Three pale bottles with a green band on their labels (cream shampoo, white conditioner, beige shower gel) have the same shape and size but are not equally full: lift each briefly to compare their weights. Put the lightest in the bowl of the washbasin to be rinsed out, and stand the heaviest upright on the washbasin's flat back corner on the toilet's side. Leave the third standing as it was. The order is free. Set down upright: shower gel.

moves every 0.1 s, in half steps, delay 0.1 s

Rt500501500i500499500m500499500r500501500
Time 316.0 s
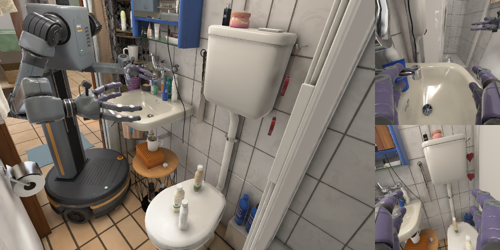C529 R443575428579507561559519421151t522413676i522587676m478587676r478413676e316604458 L429601573560529426422499437151t522588676i522412676m478412676r478588676e284587613

R509516498498502501500t500509500i500491500m500491500r500509500 L492494500498500501500
R520538493495504505500t500512500i500488500m500488500r500512500 L479484501491500502500
R534560488491506510500t500511500i500489500m500489500r500511500 L467478500487502503500
R543576484491508512500t500508499i500490499m500490499r500510499 L460476497485504505500
R547584483488508514500t500505500i500489500m500489500r500511500 L460480486484508506500
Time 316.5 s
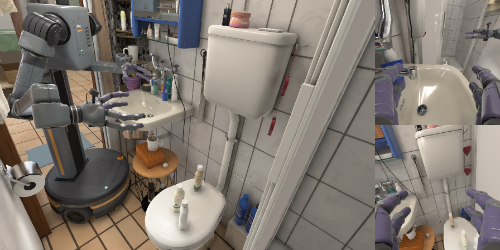C529 R449586426581514558555518419130t522425676i522575676m478575676r478425676e316604457 L423597573559525423422493438151t522588676i522412676m478412676r478588676e280584612

R549588483487508513500t500505500i500489500m500489500r500511500 L461488472484512506500
R549590483487510513500t500506500i500488500m500488500r500512500 L467498457486514507500
R550592481488510516500t500508500i500489500m500489500r500511500 L476508445490518508500
R550590481488510516500t500508500i500489500m500489500r500511500 L484518439494518507500e515518514
R551590483486510515500t500508500i500488500m500488500r500512500 L488524438497516505500
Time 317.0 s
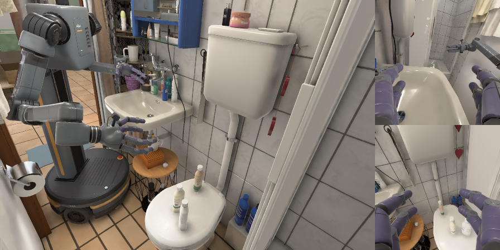C529 R463611421582530550547516413103t522435676i522558676m478558676r478442676e322604453 L414596562547519414416480450151t522588676i522412676m478412676r478588676e277579612

R551592483486510515500t500509500i500488500m500488500r500512500 L490526440499516504500
R550590481486512515500t500509500i500488500m500488500r500512500 L490526440501514504500
R550590481487512513500t500509500i500490500m500490500r500511500 L487526441501512504500
R551590483487510513500t500509500i500495500m500495500r500505500 L485526441500512502500e515516497
R552590482486510515500t500511500i500496500m500496500r500504500 L483528440500512502500e512514493
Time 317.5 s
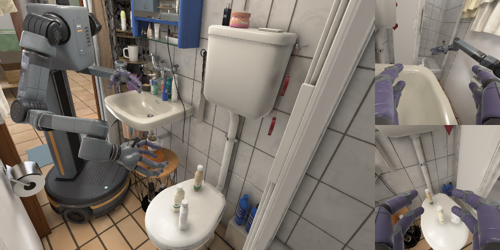C529 R477637415580546539538511408074t522449676i522542676m478542676r478459676e331604449 L410603544535520408411476461151t522588676i522412676m478412676r478588676e281584615

R552590482486510515500t500511500 L481524440499510504500e509512496
R549590483486510515500t500508499i500485497m500485497r500515497 L478522445501510504500e507508498
R549590483486512515500t500503500i500499500m500499500r500501500 L479520450500508502500
R549586483487512513500t500508499i500490498m500490498r500510498 L480518456500506502500
R545578484487510511500t500501500i500506501m500506501r500493501 L480514462499506504500
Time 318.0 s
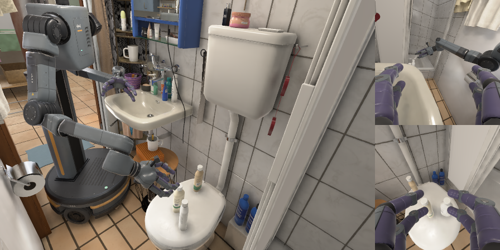C529 R491663410575560526529505404053t522461676i522533675m478533675r478467675e347604446 L404610528526520406409474469151t522588676i522412676m478412676r478588676e283587613

R536564488489508510500 L483510469
R529550490492506508500i500507501m500507501 L485508476500504502500
R518530494495504505500 L490506483e498500491
R506512499
R500502500
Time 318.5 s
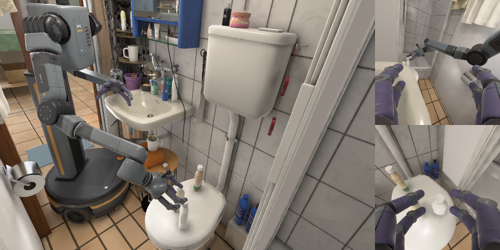C529 R499677407572567519525500403057t522462675i522538676m478538676r478462676e361603447 L400612521523520405408472472151t522588676i522412676m478412676r478588676e283587612

hold
hold
hold
R506522499t500503500i500496500m500496500r500504500
R513544497t500506499i500490498m500490498r500510498
R513552497t500502500i500497500m500497500r500503500 L500500500
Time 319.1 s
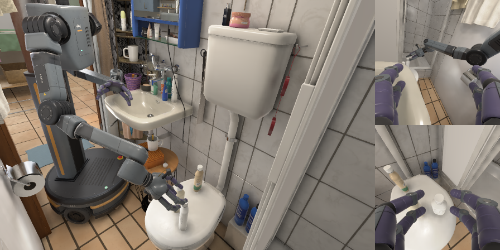C529 R499679406572567518524500403056t522462675i522538676m478538676r478462676e363602447 L400612521523520405408472472151t522588676i522412676m478412676r478588676e283587611

R511552496t500501500i500499500m500499500r500501500
R504546499t500508499i500489498m500489498r500511498
R502532500t500502501i500499501m500499501r500501501
R500518500t500507499i500490498m500490498r500510498
Rt500497501i500505501m500505501r500495501
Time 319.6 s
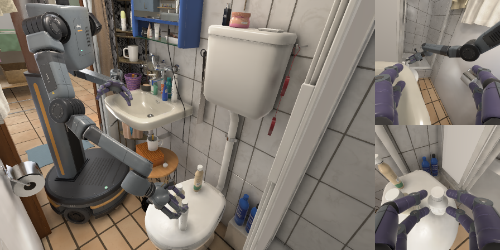C529 R502692406572567518524500403038t522470675i522527674m478527674r478473674e373599448 L400612521523520405408472472151t522588676i522412676m478412676r478588676e283587611

Ri500504501m500504501r500496501
Rt500502501i500499502m500499502r500501502
Rt500511501i500490501m500490501r500510501
Rt500512500i500488500m500488500r500512500
Rt500512500i500489500m500489500r500512500
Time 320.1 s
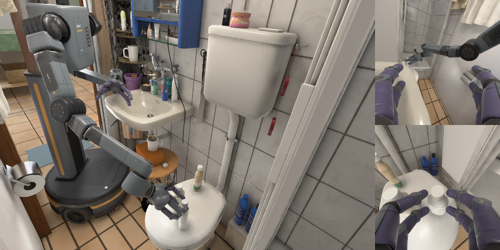C529 R502693406572567518524500403035t522473676i522527676m478527676r478473676e374599448 L400612521523520405408472472151t522588676i522412676m478412676r478588676e283587611

Rt500507496i500487495m500488495r500512495
Rt500519491i500470486m500474487r500526487
R500498500t500529484i500456474m500463477r500536477
R500490500m500471482r500529482
R500480500t500530484i500457475
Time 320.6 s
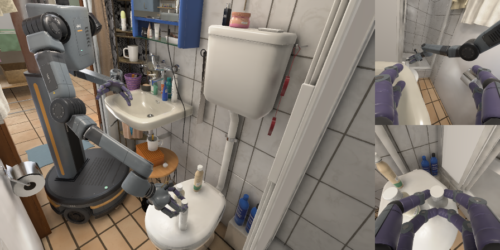C529 R501693406572567518524500403023t522479675i522521676m478507670r478493670e374599448 L400612521523520405408472472151t522588676i522412676m478412676r478588676e283587611

R500470500
R500466500
R500476500t500529485
hold
R500498500500500500500
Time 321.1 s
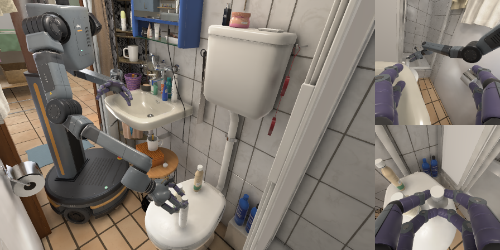C529 R501686406572567518524500403022t522480675i522521675m478506670r478494669e369601448 L400612521522520405408472472151t522588676i522412676m478412676r478588676e283587611

hold
hold
hold
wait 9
R500516500
R500532500
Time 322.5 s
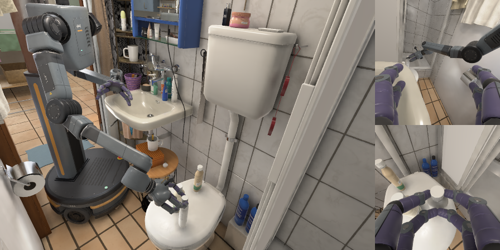C529 R501686406572567518524500403022t522480675i522521675m478506670r478494669e369601448 L400612521523520405408472472151t522588676i522412676m478412676r478588676e283587611

R500528500
R500518500t500522490i500466483m500480489r500520489
R500510500t500508497i500487496m500493497r500507497
Rt500499500i500501500m500501500r500499500
R498502500t500498500i500502500m500502500r500498500
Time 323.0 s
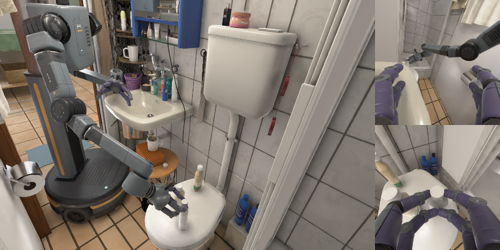C529 R502693406572567518524500403023t522479675i522521676m478507670r478493670e374599448 L400612521523520405408472472151t522588676i522412676m478412676r478588676e283587611

Rt500497500i500503500m500503500r500497500
Rt500497500i500503500m500503500r500497500
Rt500493500i500506500m500513503r500487503
Rt500495501i500505500m500515505r500485505
Rt500498501m500515505r500485505
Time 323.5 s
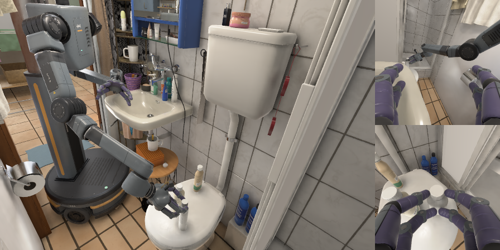C529 R502693406572567518524500403033t522474675i522526676m478512671r478488671e374599448 L400612521523520405408472472151t522588676i522412676m478412676r478588676e283587611

R500494500t500498501i500503500m500512503r500488503
R500476500
R498456501t500497500i500503500m500506501r500494501
R492438506500502500500t500495500i500505500m500507501r500493501
R490430514500504500500t500497500i500503500m500504500r500496500
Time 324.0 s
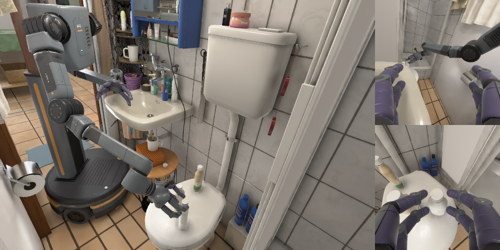C529 R501688406572567518524500403042t522469676i522531676m478530676r478470676e370600448 L400612521522520405408472472151t522588676i522412676m478412676r478588676e283587611

R482440541500508502500t500494500i500506500m500507500r500493500
R473458568499512504500
R468482581499516504500i500504500
R469500579499516504500
R473512568501514504500
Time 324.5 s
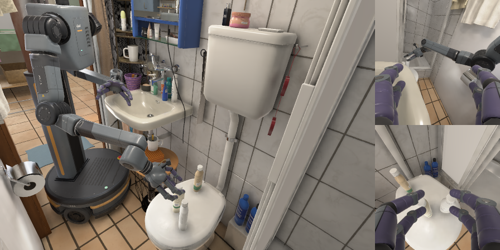C529 R495674419571570510515500401056t522462676i522537676m478538676r478462676e352608456 L400612521522520405408472472151t522588676i522412676m478412676r478588676e283587611

R479514553501510502500
R489508528500506502500
hold
R500500502
hold
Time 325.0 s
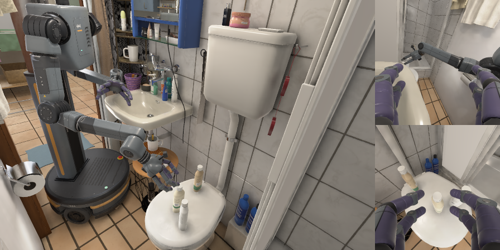C529 R491676430570571504506500400057t522462676i522538676m478538676r478462676e346612467 L400612521522520405408472472151t522588676i522412676m478412676r478588676e283587611

hold
hold
R508520500t500503499i500496499m500496499r500504499
R515542499t500511498i500485497m500485497r500515497
R514554501t500505500i500495500m500495500r500505500
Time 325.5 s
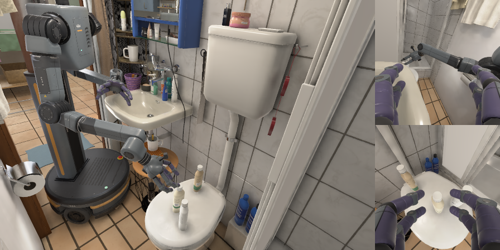C529 R492680430570572505507500400054t522463676i522537676m478537676r478463676e347612467 L400612521523520405408472472151t522588676i522412676m478412676r478588676e283587611

R512554503t500504499i500494499m500494499r500505499
R506546501t500511497i500485496m500485496r500515496
R502534500t500499501i500502501m500502501r500498501
R500518500
Ri500511503
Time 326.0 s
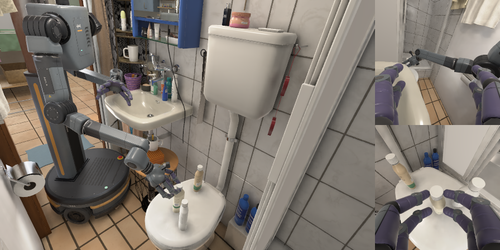C529 R494692430570572505507500400033t522473675i522525674m478524674r478475674e353611467 L400612521523520405408472472151t522588676i522412676m478412676r478588676e283587611

Ri500505501
Rt500505500i500496500m500496500r500504500
Rt500513500i500488500m500488500r500512500
Rt500513500i500488500m500488500
Rt500511500i500488500m500488500r500512500
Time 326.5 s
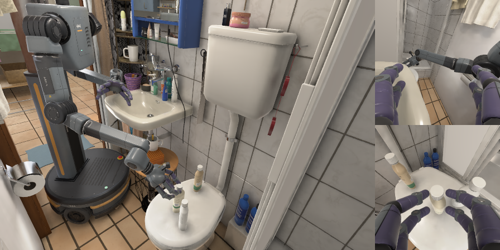C529 R494692430570572505507500400030t522476676i522525676m478525676r478475676e354611467 L400612521523520405408472472151t522588676i522412676m478412676r478588676e283587611

R500500500t500500499i500500499m500495500r500505500
Ri500500499m500496500r500505500
Rt500515494i500481493m500485494r500514494
Rt500527489i500465485m500470485r500529485
Rt500536482i500453474m500459474r500539475
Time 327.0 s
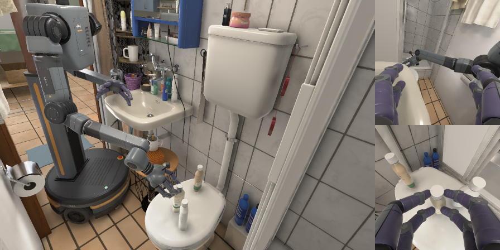C529 R494692430570572505507500400024t522479676i522522676m478513674r478489673e354611467 L400612521523520405408472472151t522588676i522412676m478412676r478588676e283587611

Rm500468479r500530480
R500498500t500533483i500454475m500470481r500529482
R500490500t500532484i500455476m500472482r500527484
R500482500i500456476
R502470500
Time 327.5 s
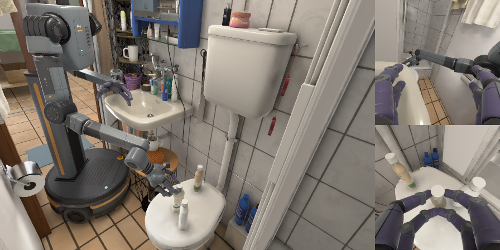C529 R494691430569572505507500400022t522481676i522522676m478506671r478494670e353611467 L400612521523520405408472472151t522588676i522412676m478412676r478588676e283587611

R500464500t501531485i500457477m500473484r500526485
R500474500
Rt500530485
Ri500457478
Rm500474484r500525485
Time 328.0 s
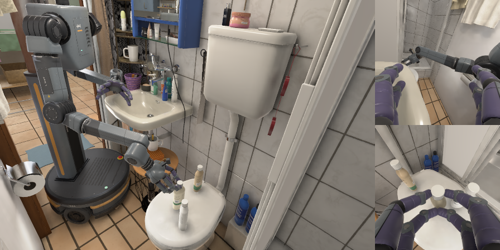C529 R494686430569572505507500400022t522481676i522522676m478507671r478494671e352611467 L400612521523520405408472472151t522588676i522412676m478412676r478588676e283587611

R498496500
hold
hold
hold
hold
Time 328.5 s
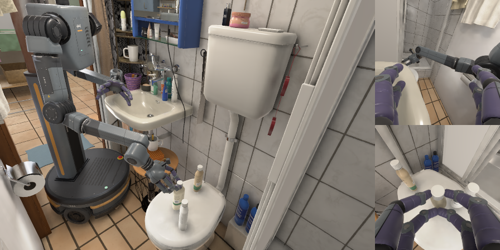C529 R494686430570572505507500400022t521481676i522522676m478507671r478494670e352611467 L400612521523520405408472472151t522588676i522412676m478412676r478588676e283587611

hold
hold
hold
hold
hold
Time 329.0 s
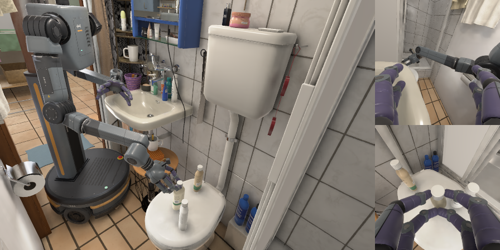C529 R494686430570572505507500400022t521481676i522522676m478507671r478494670e352611467 L400612521523520405408472472151t522588676i522412676m478412676r478588676e283587611

R500514500e502498492
R500530500
R500528500
R500518502t501523490i500466485m500480489r500519490
R500508502t500508497i500488496m500493497r500507497
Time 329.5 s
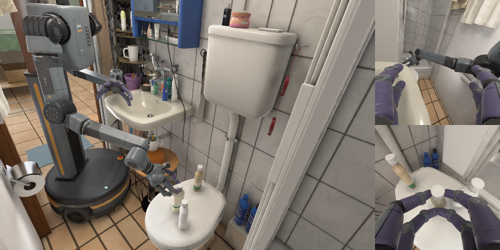C529 R494692430569572505507500400022t521481676i522522676m478507671r478494670e353611466 L400612521523520405408472472151t522588676i522412676m478412676r478588676e283587611

R500502502t500499500i500501500m500501500r500499500
Rt500498500i500502500m500502500r500498500
Rt500497500i500503500m500503500r500497500
Rt500496500i500503500m500503500r500497500
Rt500491500i500508500m500515503r500486503
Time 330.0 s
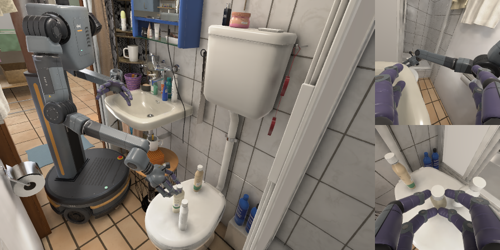C529 R494692430570571505507500400029t522477676i522526676m478509672r478491671e354611466 L400612521523520405408472472151t522588676i522412676m478412676r478588676e283587611

Rt500494500i500506500m500520504r500484504
Ri500502500m500523504r500485504
Rm500518502r500491502
R500490500t500498500i500500499m500507501r500492501
R500464500i500501500m500499500
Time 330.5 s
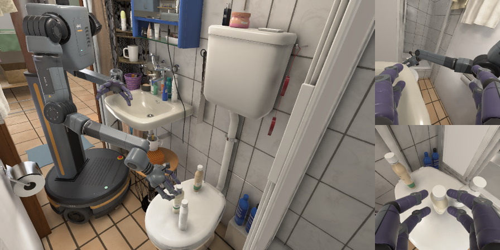C529 R494692430570572505507500400040t522471676i522530676m478534676r478473675e354611466 L400612521523520405408472472151t522588676i522412676m478412676r478588676e283587611

R502440507500498500500t500493500i500506500m500502500r500491501
R509426521500496500500i500506500m500502500
R523432541500494500500t500494500i500507500m500505500r500493500
R544454564500492500500i500504500
R559476580500490498500
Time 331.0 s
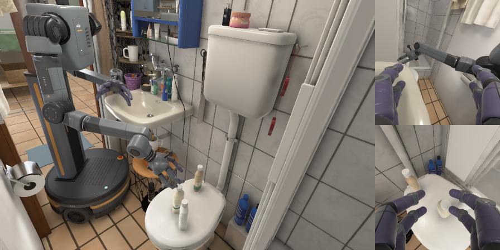C529 R498676437570571507510500401055t522463676i522537676m478537676r478463676e351611468 L400612521523520405408472472151t522588676i522412676m478412676r478588676e283587611

R563494587500488498500
R561502587500488498500
R557508581500490498500
R550510574500490498500
R542510564500492500500
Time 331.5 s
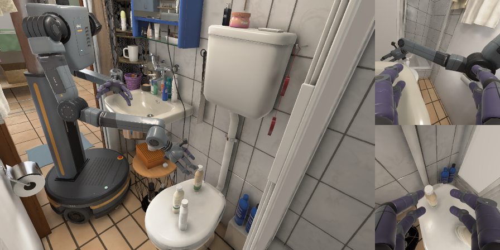C529 R515676460570570515520500402057t522462676i522538676m478538676r478462676e365611475 L400612521523520405408472472151t522588676i522412676m478412676r478588676e283587611

R529508544500494500500
R512502519
hold
hold
hold
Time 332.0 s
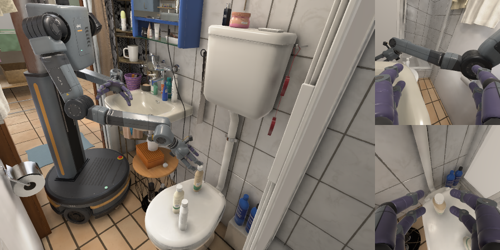C529 R520677468569570517524500403057t522462676i522538676m478538676r478462676e371609478 L400612521523520405408472472151t522588676i522412676m478412676r478588676e283587611

R505522497t500501500i500498500m500498500r500501500
R511544496t500508498i500489498m500489498r500510498
R511552496t500504500i500497500m500497500r500503500
R507550498500500502500t500504500i500497500m500496500r500504500
R502544499t500505499i500492499m500492499r500507499
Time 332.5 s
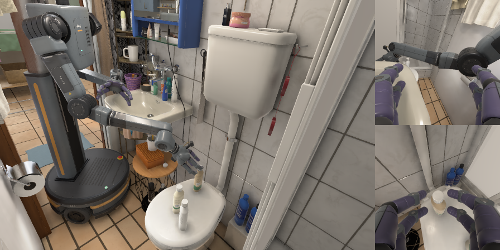C529 R522686467569571517524500403046t522467675i522532675m478532675r478467675e375608477 L400612521523520405408472472151t522588676i522412676m478412676r478588676e283587611

R502532499t500512497i500482495m500482495r500517496
R500518498t500502500i500497500m500497500r500503500
Rt500496502i500507502m500507502r500495502
Rt500492502i500512503m500511503
Rt500502501i500499501m500498501r500502501
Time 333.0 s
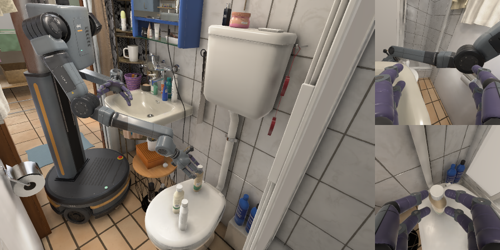C529 R523692467568571517524500403039t522470676i522528675m478528675r478472675e379606477 L400612521523520405408472472151t522588676i522412676m478412676r478588676e283587611

Rt500512500i500489500m500488500r500511500
Rm500488500r500512500
Rt500511500i500489500m500490500r500511500
Rt500507497i500488496m500489496r500511496
Rt500519491i500471486m500475487r500525487
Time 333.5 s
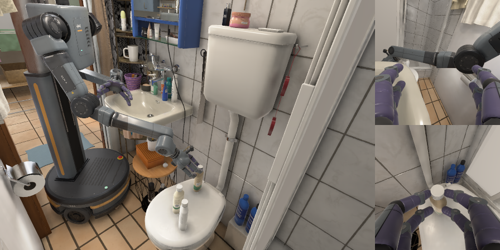C529 R523692467568571517524500403025t522479677i522523677m478518676r478482676e379606477 L400612521523520405408472472151t522588676i522412676m478412676r478588676e283587611

R500500500t500529483i500456474m500463477r500536477
R502490500t500530484i500458476m500471482r500529482
R500480500t501533483i500455474m500471482r500529483
R502468500m500471483
R500464500e485506492
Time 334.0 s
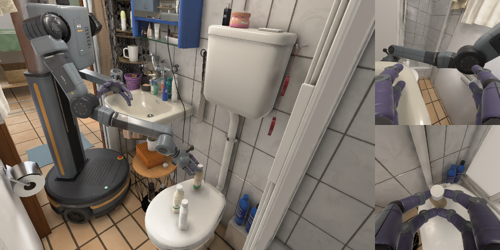C529 R523690467568571517524500403022t522480675i522521675m478506670r478493670e379606477 L400612521522520405408472472151t522588676i522412676m478412676r478588676e283587611

R500472500
hold
R500496500
hold
R500496500500500498500
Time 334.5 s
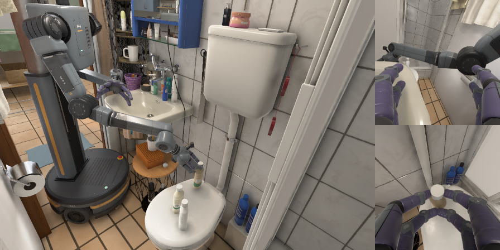C529 R523686467568571517524500403022t522480675i522521675m478506670r478493670e377607476 L400612521523520405408472472151t522588676i522412676m478412676r478588676e283587611

hold
hold
hold
hold
hold
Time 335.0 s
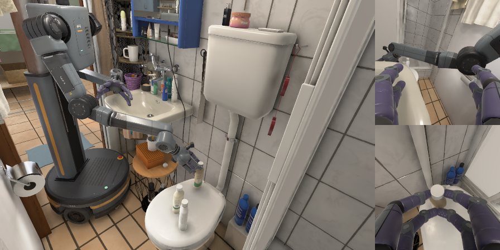C529 R523686467568571517524500403022t522480675i522521675m478506670r478493670e377607476 L400612521523520405408472472151t522588676i522412676m478412676r478588676e283587611

hold
hold
hold
hold
hold
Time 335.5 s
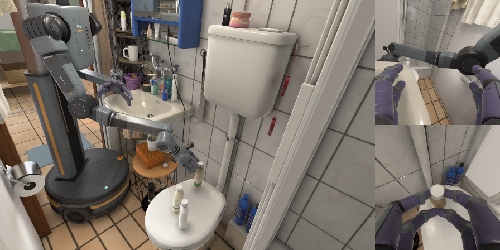C529 R523686467568571517524500403022t522480675i522521675m478506670r478493670e377607476 L400612521523520405408472472151t522588676i522412676m478412676r478588676e283587611

hold
R498466501500498498500
R493436502500494498500
R489414504500490500500
R488404507500488500500
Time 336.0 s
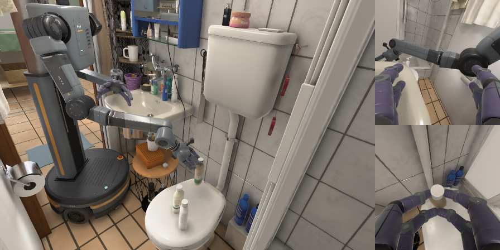C529 R522677467568571519527500404022t522480675i522521675m478506670r478493670e374608476 L400612521522520405408472472151t522588676i522412676m478412676r478588676e283587611

R485398511500486500500
R482396514502484500500
R479396520502484500500t499532484i501454474r500529482
R476398523500484500500i501454474
R475402529500482500500i501454474
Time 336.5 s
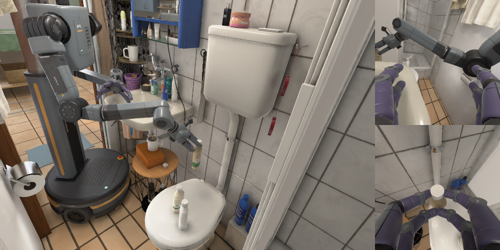C529 R517650472565571528540500408022t522480675i522521675m478506670r478493670e368609471 L400612521522520405408472472151t522588676i522412676m478412676r478588676e283587611

R474402533502482500500i501454474
R475402537502484499500t501532484i501454474e500496482
R476404541500486498500i501454474
R474408547502486500500
R475410552502486500500
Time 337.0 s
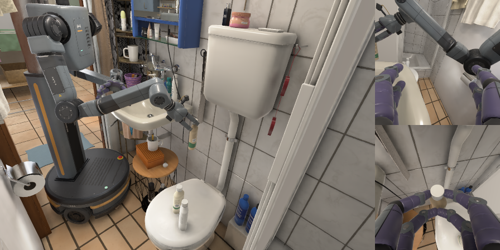C529 R510624482561571537552499415022t522480675i522521675m478506670r478493670e366609467 L400612521522520405408472472151t522588676i522412676m478412676r478588676e283587611

R479412555500488500500
R481416561500488500500
R484420568502490500500
R487424573502492500500
R491430580502492500500
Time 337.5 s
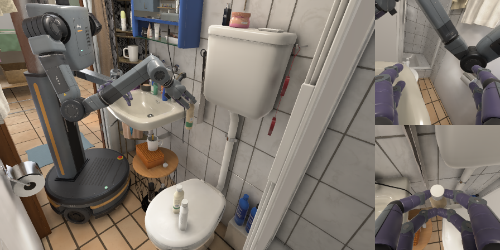C529 R504601500556571543561500420022t522480675i522521675m478506670r478493670e372607468 L400612521523520405408472472151t522588676i522412676m478412676r478588676e283587611

R494438585500492500500
R499446588500492498500
R502452593502494499500i501454473
R508460596502494500500
R510468597502492500500i501454473
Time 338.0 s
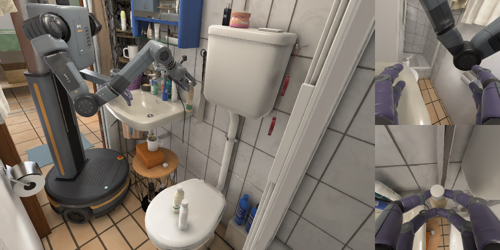C529 R504586525553571546566500425022t522480675i522521675m478506670r478493670e383604476 L400612521523520405408472472151t522588676i522412676m478412676r478588676e283587611

R509480593500486498500i501454473
R504490585500480498500i501454473
R500500560502472499500i501454473
R496506534502466499500i501454473
R495510519502464499500i501454473
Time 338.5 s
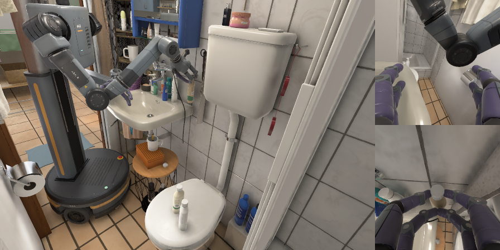C529 R506584547543571555579500439022t522480675i522521675m478506670r478493670e392599484 L400612522523520405408472472151t522588676i522412676m478412676r478588676e283587611

R497512514502464500500i501454473
R497514514500464500500i501454473
R497514514500464498500i501454473
R497516514502466499500i501454473
R497518512502468500500i501454473
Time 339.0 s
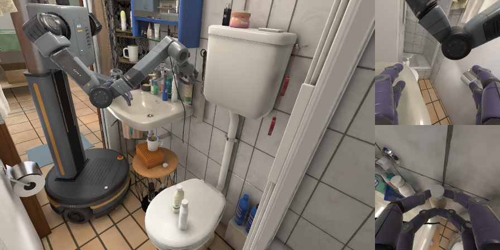C529 R505589552522571567595499469022t522480675i522521675m478506670r478493670e398595482 L400612522523520405408472472151t522588676i522412676m478412676r478588676e283587611

R498522510500470500500i501454473
R498524510500476500500i501454473
R498526508500484500500i501454473
R499524506502490500500i501454473
R498514501i501454473
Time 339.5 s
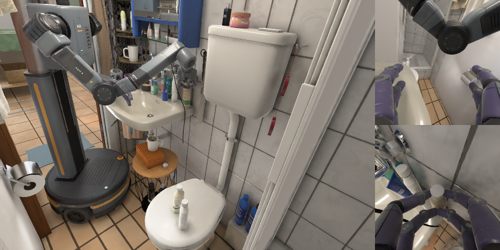C529 R504596555506571570600500492022t522480675i522521675m478506670r478493670e403591482 L400612521523520405408472472151t522588676i522412676m478412676r478588676e283587611

Ri501454473
Ri501454473
Ri501454473
R500504500t500525489i501464482m500477487r500523487
Rt500509497i500487495m500492496r500508496
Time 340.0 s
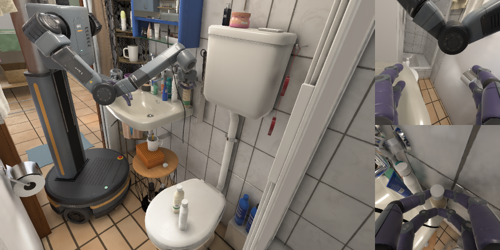C529 R504597555506570571600500492022t522480675i522521675m478506670r478493670e403591482 L400612521523520405408472472151t522588676i522412676m478412676r478588676e283587611

Rt500499500i500501500m500501500r500499500
Rt500498500i500502500m500502500r500498500
Rt500497500i500502500m500503500r500497500
Rt500496500i500503500m500503500r500497500
Rt500492500i500507500m500514503r500487503
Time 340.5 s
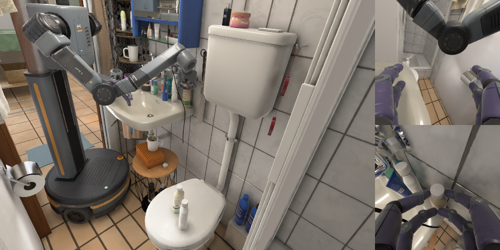C529 R504597555505570571600500492028t522476675i522524676m478509671r478490671e403591482 L400612521523520405408472472151t522588676i522412676m478412676r478588676e283587611

Rt500495500i500505500m500516504r500485504
Ri500503500m500515504r500485504
Rm500509502
R499498498m500505501r500495501
R493484486498506500500m500503501r500497501
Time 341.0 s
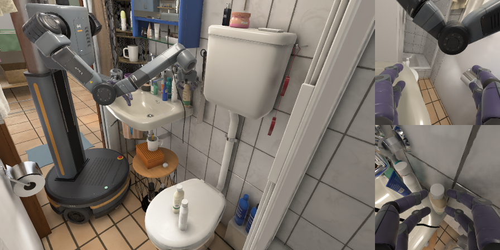C529 R503597555505571571600500492039t522471676i522529676m478526675r478473675e403591482 L400612521523520405408472472151t522588676i522412676m478412676r478588676e283587611

R485470470498514500500m500502501
R477466449500522500500
R473470432502526500500m500501500r500499500
R473480415500530500500
R475492406500532500500t500499500i500501500m500502500r500498500
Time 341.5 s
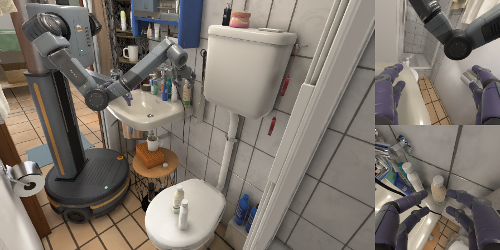C529 R498590542519571568596500474039t522471676i522529676m478529676r478471676e396596477 L400612521522520405408472472151t522588676i522412676m478412676r478588676e283587611

R479506400500532502500m500501500r500499500
R481516401500530502500t500498500i500502500m500502500r500498500
R486524402500528500500
R490532403500526500500i500502500m500502500r500498500
R494540406500524500500
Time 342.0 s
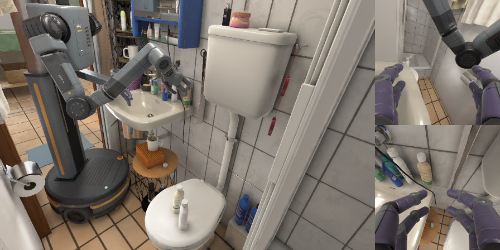C529 R494593514538571560584500446043t522469676i522531676m478531676r478469676e379604467 L400612521522520405408472472151t522588676i522412676m478412676r478588676e283587611

R498544407500522500500t500498500i500502500m500502500r500498500
R499548409500520500500
R499550409500520500500t500498500i500502500m500502500r500498500
R501552412500520500500
R503554412500518498500t500498500i500502500m500502500r500498500
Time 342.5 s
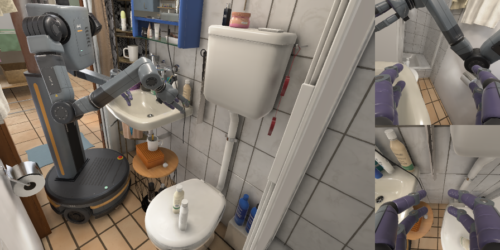C529 R493606488550570551572500430047t522467676i522533676m478533676r478467676e365608462 L400612521522520405408472472151t522588676i522412676m478412676r478588676e283587611

R502554414500518498500
R502556414500518498500t500498500i500502500m500502500r500498500
R504558415500518498500
R504560417500518500500t500498500i500502500m500502500r500498500
R505560419500516500500
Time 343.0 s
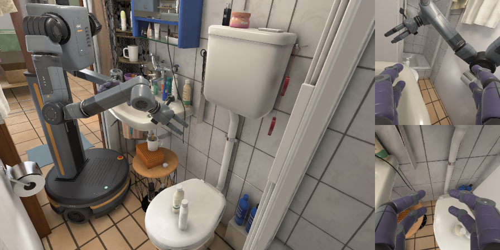C529 R494622463559569543559500419052t522464676i522535676m478535676r478465676e356609461 L400612521523520405408472472151t522588676i522412676m478412676r478588676e283587611

R505560419500516498500i500502500m500502500r500498500
R505562419500516498500
R505564419499516498500t500499500
R505564421499516498500
R504566423500516500500i500501500m500501500r500499500
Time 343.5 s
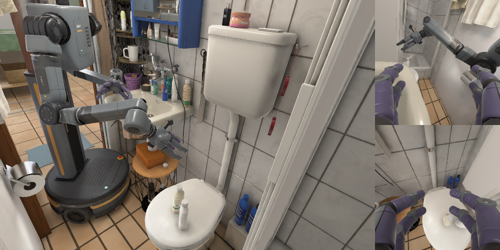C529 R495640440565568535547500412055t522463676i522537676m478537676r478463676e353609459 L400612521523520405408472472151t522588676i522412676m478412676r478588676e283587611

R506566423500516500500
R508568426498516500500
R507572428498516500500
R507572430498514500500t500499500
R505574435498514500500
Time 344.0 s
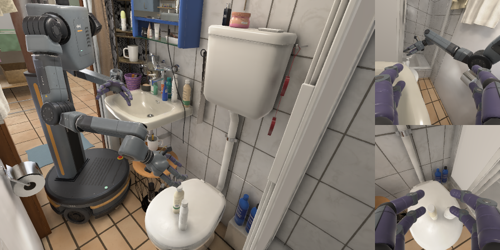C529 R497659419569567525534501406056t522462676i522538676m478538676r478462676e357608457 L400612521523520405408472472151t522588676i522412676m478412676r478588676e283587611

R506572440498514500500
R503564453500512500500
R502552466498510500500
R502530484
hold
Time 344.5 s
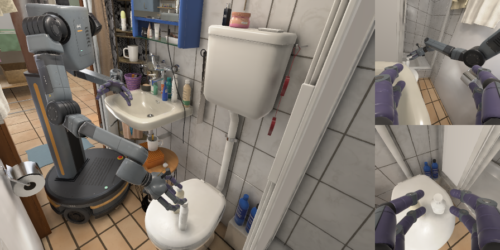C529 R498677405572567518524500403057t522462676i522538676m478538676r478462676e365605454 L400612521523520405408472472151t522588676i522412676m478412676r478588676e283587611

R502498500
hold
R502504500t500504500i500497500m500497500r500503500
R507520504t500507499i500489498m500489498r500511498
R513538505t500502500i500497500m500497500r500503500
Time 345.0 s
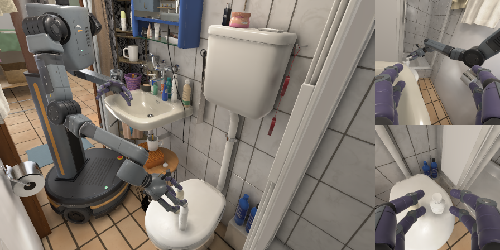C529 R498678405572567517524500403054t522463676i522537676m478537676r478463676e366605454 L400612521523520405408472472151t522588676i522412676m478412676r478588676e283587611

R514550503t500504500i500493499m500493499r500506499
R510552502500500500500t500512497i500484496m500484496r500515496
R506546501t500502500i500497500m500497500r500503500
R502534500i500504501m500504501r500497501
R500518500t500494502i500510503r500491503
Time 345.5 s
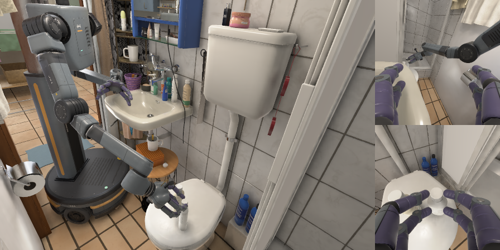C529 R501691406572567518524500403033t522472674i522524674m478524674r478476674e375601453 L400612521523520405408472472151t522588676i522412676m478412676r478588676e283587611

hold
hold
Rt500503500i500496500m500497500r500504500
Rt500511500i500488500m500489500r500512500
Rt500511500i500488500r500512500
Rt500511500i500488500m500489500r500512500
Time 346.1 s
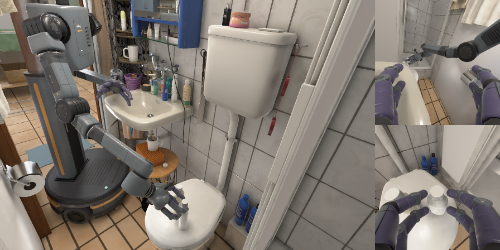C529 R501692406572567518524500403038t522471676i522528676m478529676r478472676e376601453 L400612521523520405408472472151t522588676i522412676m478412676r478588676e283587611

Rt500502499i500495498m500497499r500504498
Rt500513495i500478491m500482493r500519492
Rt500525488i500462480m500468483r500532482
Rt500531484i500456475m500462478r500537478
R500498500m500473483r500526483
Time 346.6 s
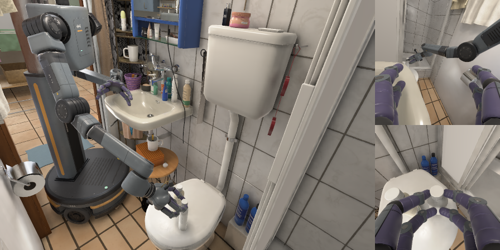C529 R501693406572567518524500403023t522478675i522521675m478508670r478494670e376601453 L400612521523520405408472472151t522588676i522412676m478412676r478588676e283587611

R500490500t500533484i500455474m500471483r500528483
R500480500
R500470500
R500466502
R500476502
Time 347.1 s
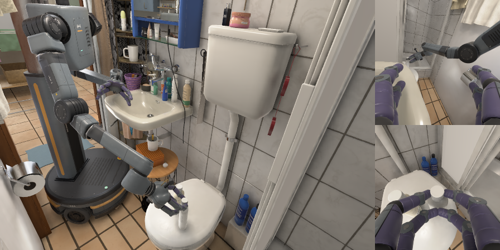C529 R501689406572567518524500403022t522480675i522521675m478507670r478494669e374602454 L400612521523520405408472472151t522588676i522412676m478412676r478588676e283587611

hold
hold
hold
R502468500500498500500
R501434502500496500500
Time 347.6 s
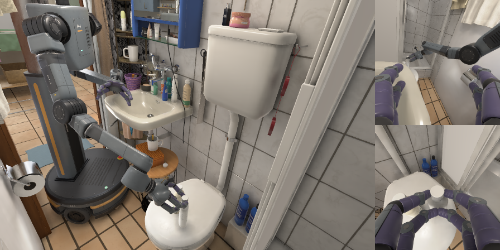C529 R501686406572567518524500403022t522480675i522521675m478507670r478494669e372603454 L400612521523520405408472472151t522588676i522412676m478412676r478588676e283587611

R498412508500492498500
R496404518500490498500
R494398523500488500500
R491398529502488500500
R490398535502488500500
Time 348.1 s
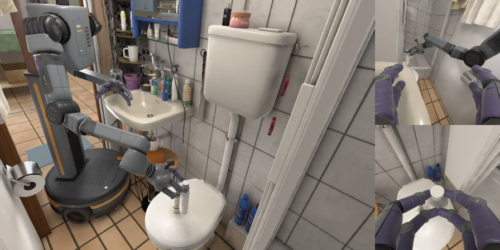C529 R501663410570567523531499405022t522480675i522521675m478507670r478494669e364605453 L400612521522520405408472472151t522588676i522412676m478412676r478588676e283587611

R488400540500486500500
R485402544500484498500
R483404547502482499500
R482408551502482500500
R481410555502482500500
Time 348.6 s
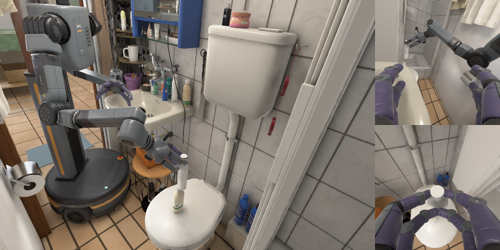C529 R497636421567567531543499410022t522480675i522521675m478507670r478494669e358605451 L400612521522520405408472472151t522588676i522412676m478412676r478588676e283587611

R479414561502482500500
R479416563502482500500
R477420569502480500500
R475424570500480500500
R474430576502480499500
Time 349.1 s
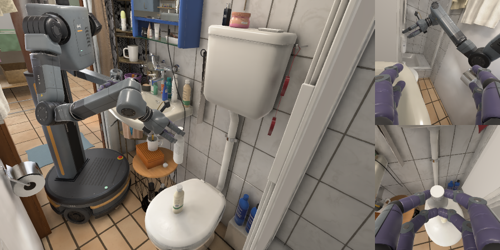C529 R491613439561567542557500418022t522480675i522521675m478507670r478494669e356605450 L400612521522520405408472472151t522588676i522412676m478412676r478588676e283587611

R473434580502478499500
R471440586502478500500
R469446587502478500500
R468454591502476500500
R469460593502476500500
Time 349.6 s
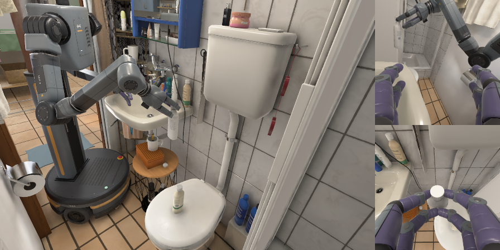C529 R483595461552567553571500430022t522480675i522521675m478507670r478494669e357605450 L400612521522520405408472472151t522588676i522412676m478412676r478588676e283587611

R469466595502476500500e513504513
R467470597500476500500
R465476596500476500500
R465482596502476500500
R464488598502476500500
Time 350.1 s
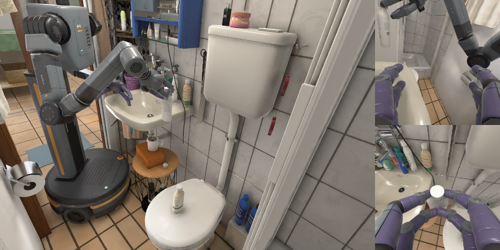C529 R473587488539568562585499447022t522480675i522521675m478507670r478494669e359606452 L400612521523520405408472472151t522588676i522412676m478412676r478588676e283587611

R464494598502476500500
R462498598502476500500
R462502598502476500500e507506522
R461508595502476500500e507508524
R457514593500474500500e504506519
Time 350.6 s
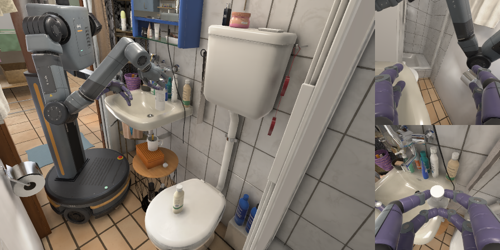C529 R463586516524567570595500467022t522480675i522521675m478507670r478494669e362607456 L400612521523520405408472472151t522588676i522412676m478412676r478588676e283587611

R456526590500472500500e498506518
R455538584502474500500e490508516
R458554574502474500500
R461568567502476500500
R469578560502478500500
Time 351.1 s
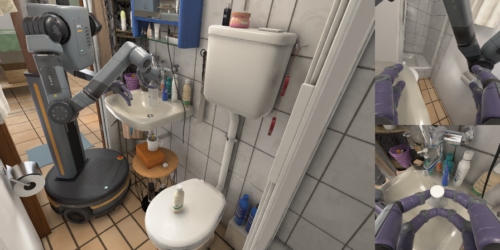C529 R450595541506568573600500492022t522480675i522521675m478507670r478494669e361609461 L400612521523520405408472472151t522588676i522412676m478412676r478588676e283587611

R474582556500480500500
R480580559500482498500
R485574562500484498500
R491558562500488500500
R497542557500492500500e509506531
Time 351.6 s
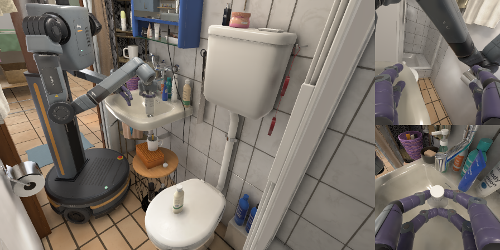C529 R443618559491567573599500512022t522480675i522521675m478507670r478494669e358610464 L400612521523520405408472472151t522588676i522412676m478412676r478588676e283587611

R499532539
R499526520
R499514506
R500504500
hold
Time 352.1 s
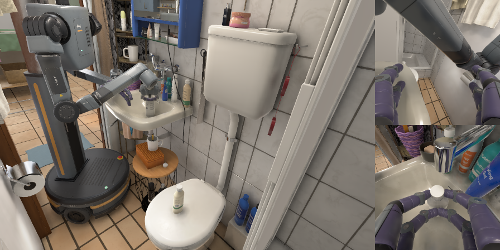C529 R443626568489567573599500515022t522480675i522521675m478507670r478494669e359611469 L400612521523520405408472472151t522588676i522412676m478412676r478588676e283587611

hold
Rt500524489i499464482m500478488r500522488
R500504498t500509497i500487496m500492497r500508497
Rt500499500i500501500m500501500r500499500
Rt500498500i500502500m500502500r500498500
Rt500497500i500503500m500503500r500497500
Rt500497500i500503500m500503500r500497500
Rt500493500i500506500m500513503r500486503
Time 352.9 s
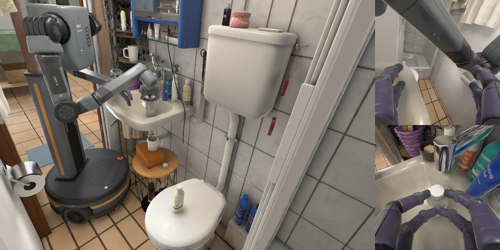C529 R443626568489567573599500515028t522476675i522524676m478510671r478492670e359611469 L400612521523520405408472472151t522588676i522412676m478412676r478588676e283587611

Ri500505500m500515504r500484504
Rt500497500i500503500m500515504r500485504
Rt500500501r500490503
R500498498t500499501i500502500m500507501r500493502
R504492482m500504501r500495501
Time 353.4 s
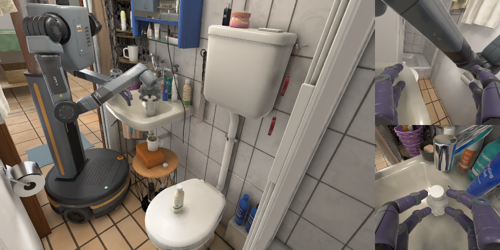C529 R443626568489567573599500515039t522470675i522529676m478526675r478475675e359611469 L400612521523520405408472472151t522588676i522412676m478412676r478588676e283587611

R508484465t500496500i500504500m500506501r500494501
R516476452502504500500
R522466442500506500500t500497500i500504500m500504500r500496500
R527454439500508500500t500496500i500504500m500504500r500495500
R529446437500512500500i500504500m500504500
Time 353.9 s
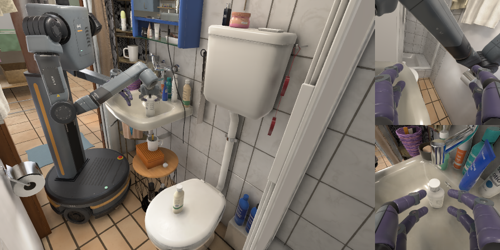C529 R446621558491567574599500512047t522467676i522533676m478533676r478467676e359610464 L400612521523520405408472472151t522588676i522412676m478412676r478588676e283587611

R529442439500512502500t500496500i500504500m500504500r500496500
R526444444500512502500t500497500i500503500m500503500r500497500
R521450456500512500500
R514458466500510500500e507498498
R509474481500506500500m500501500
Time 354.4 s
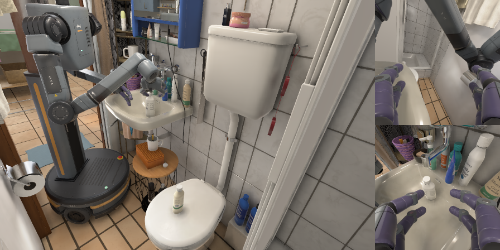C529 R454606542500567574600500501057t522462676i522538676m478538676r478462676e361608459 L400612521523520405408472472151t522588676i522412676m478412676r478588676e283587611

hold
hold
hold
hold
hold
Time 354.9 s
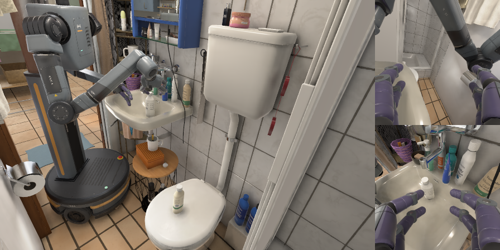C529 R455603539502567574600500498057t522461676i522538676m478538676r478462676e362608460 L400612521523520405408472472151t522588676i522412676m478412676r478588676e283587611

hold
hold
hold
hold
hold
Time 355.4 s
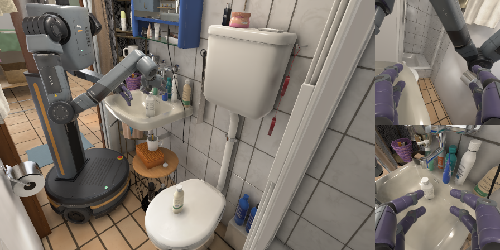C529 R455603539502567574600500498057t522461676i522538676m478538676r478462676e362608460 L400612521523520405408472472151t522588676i522412676m478412676r478588676e283587611

done
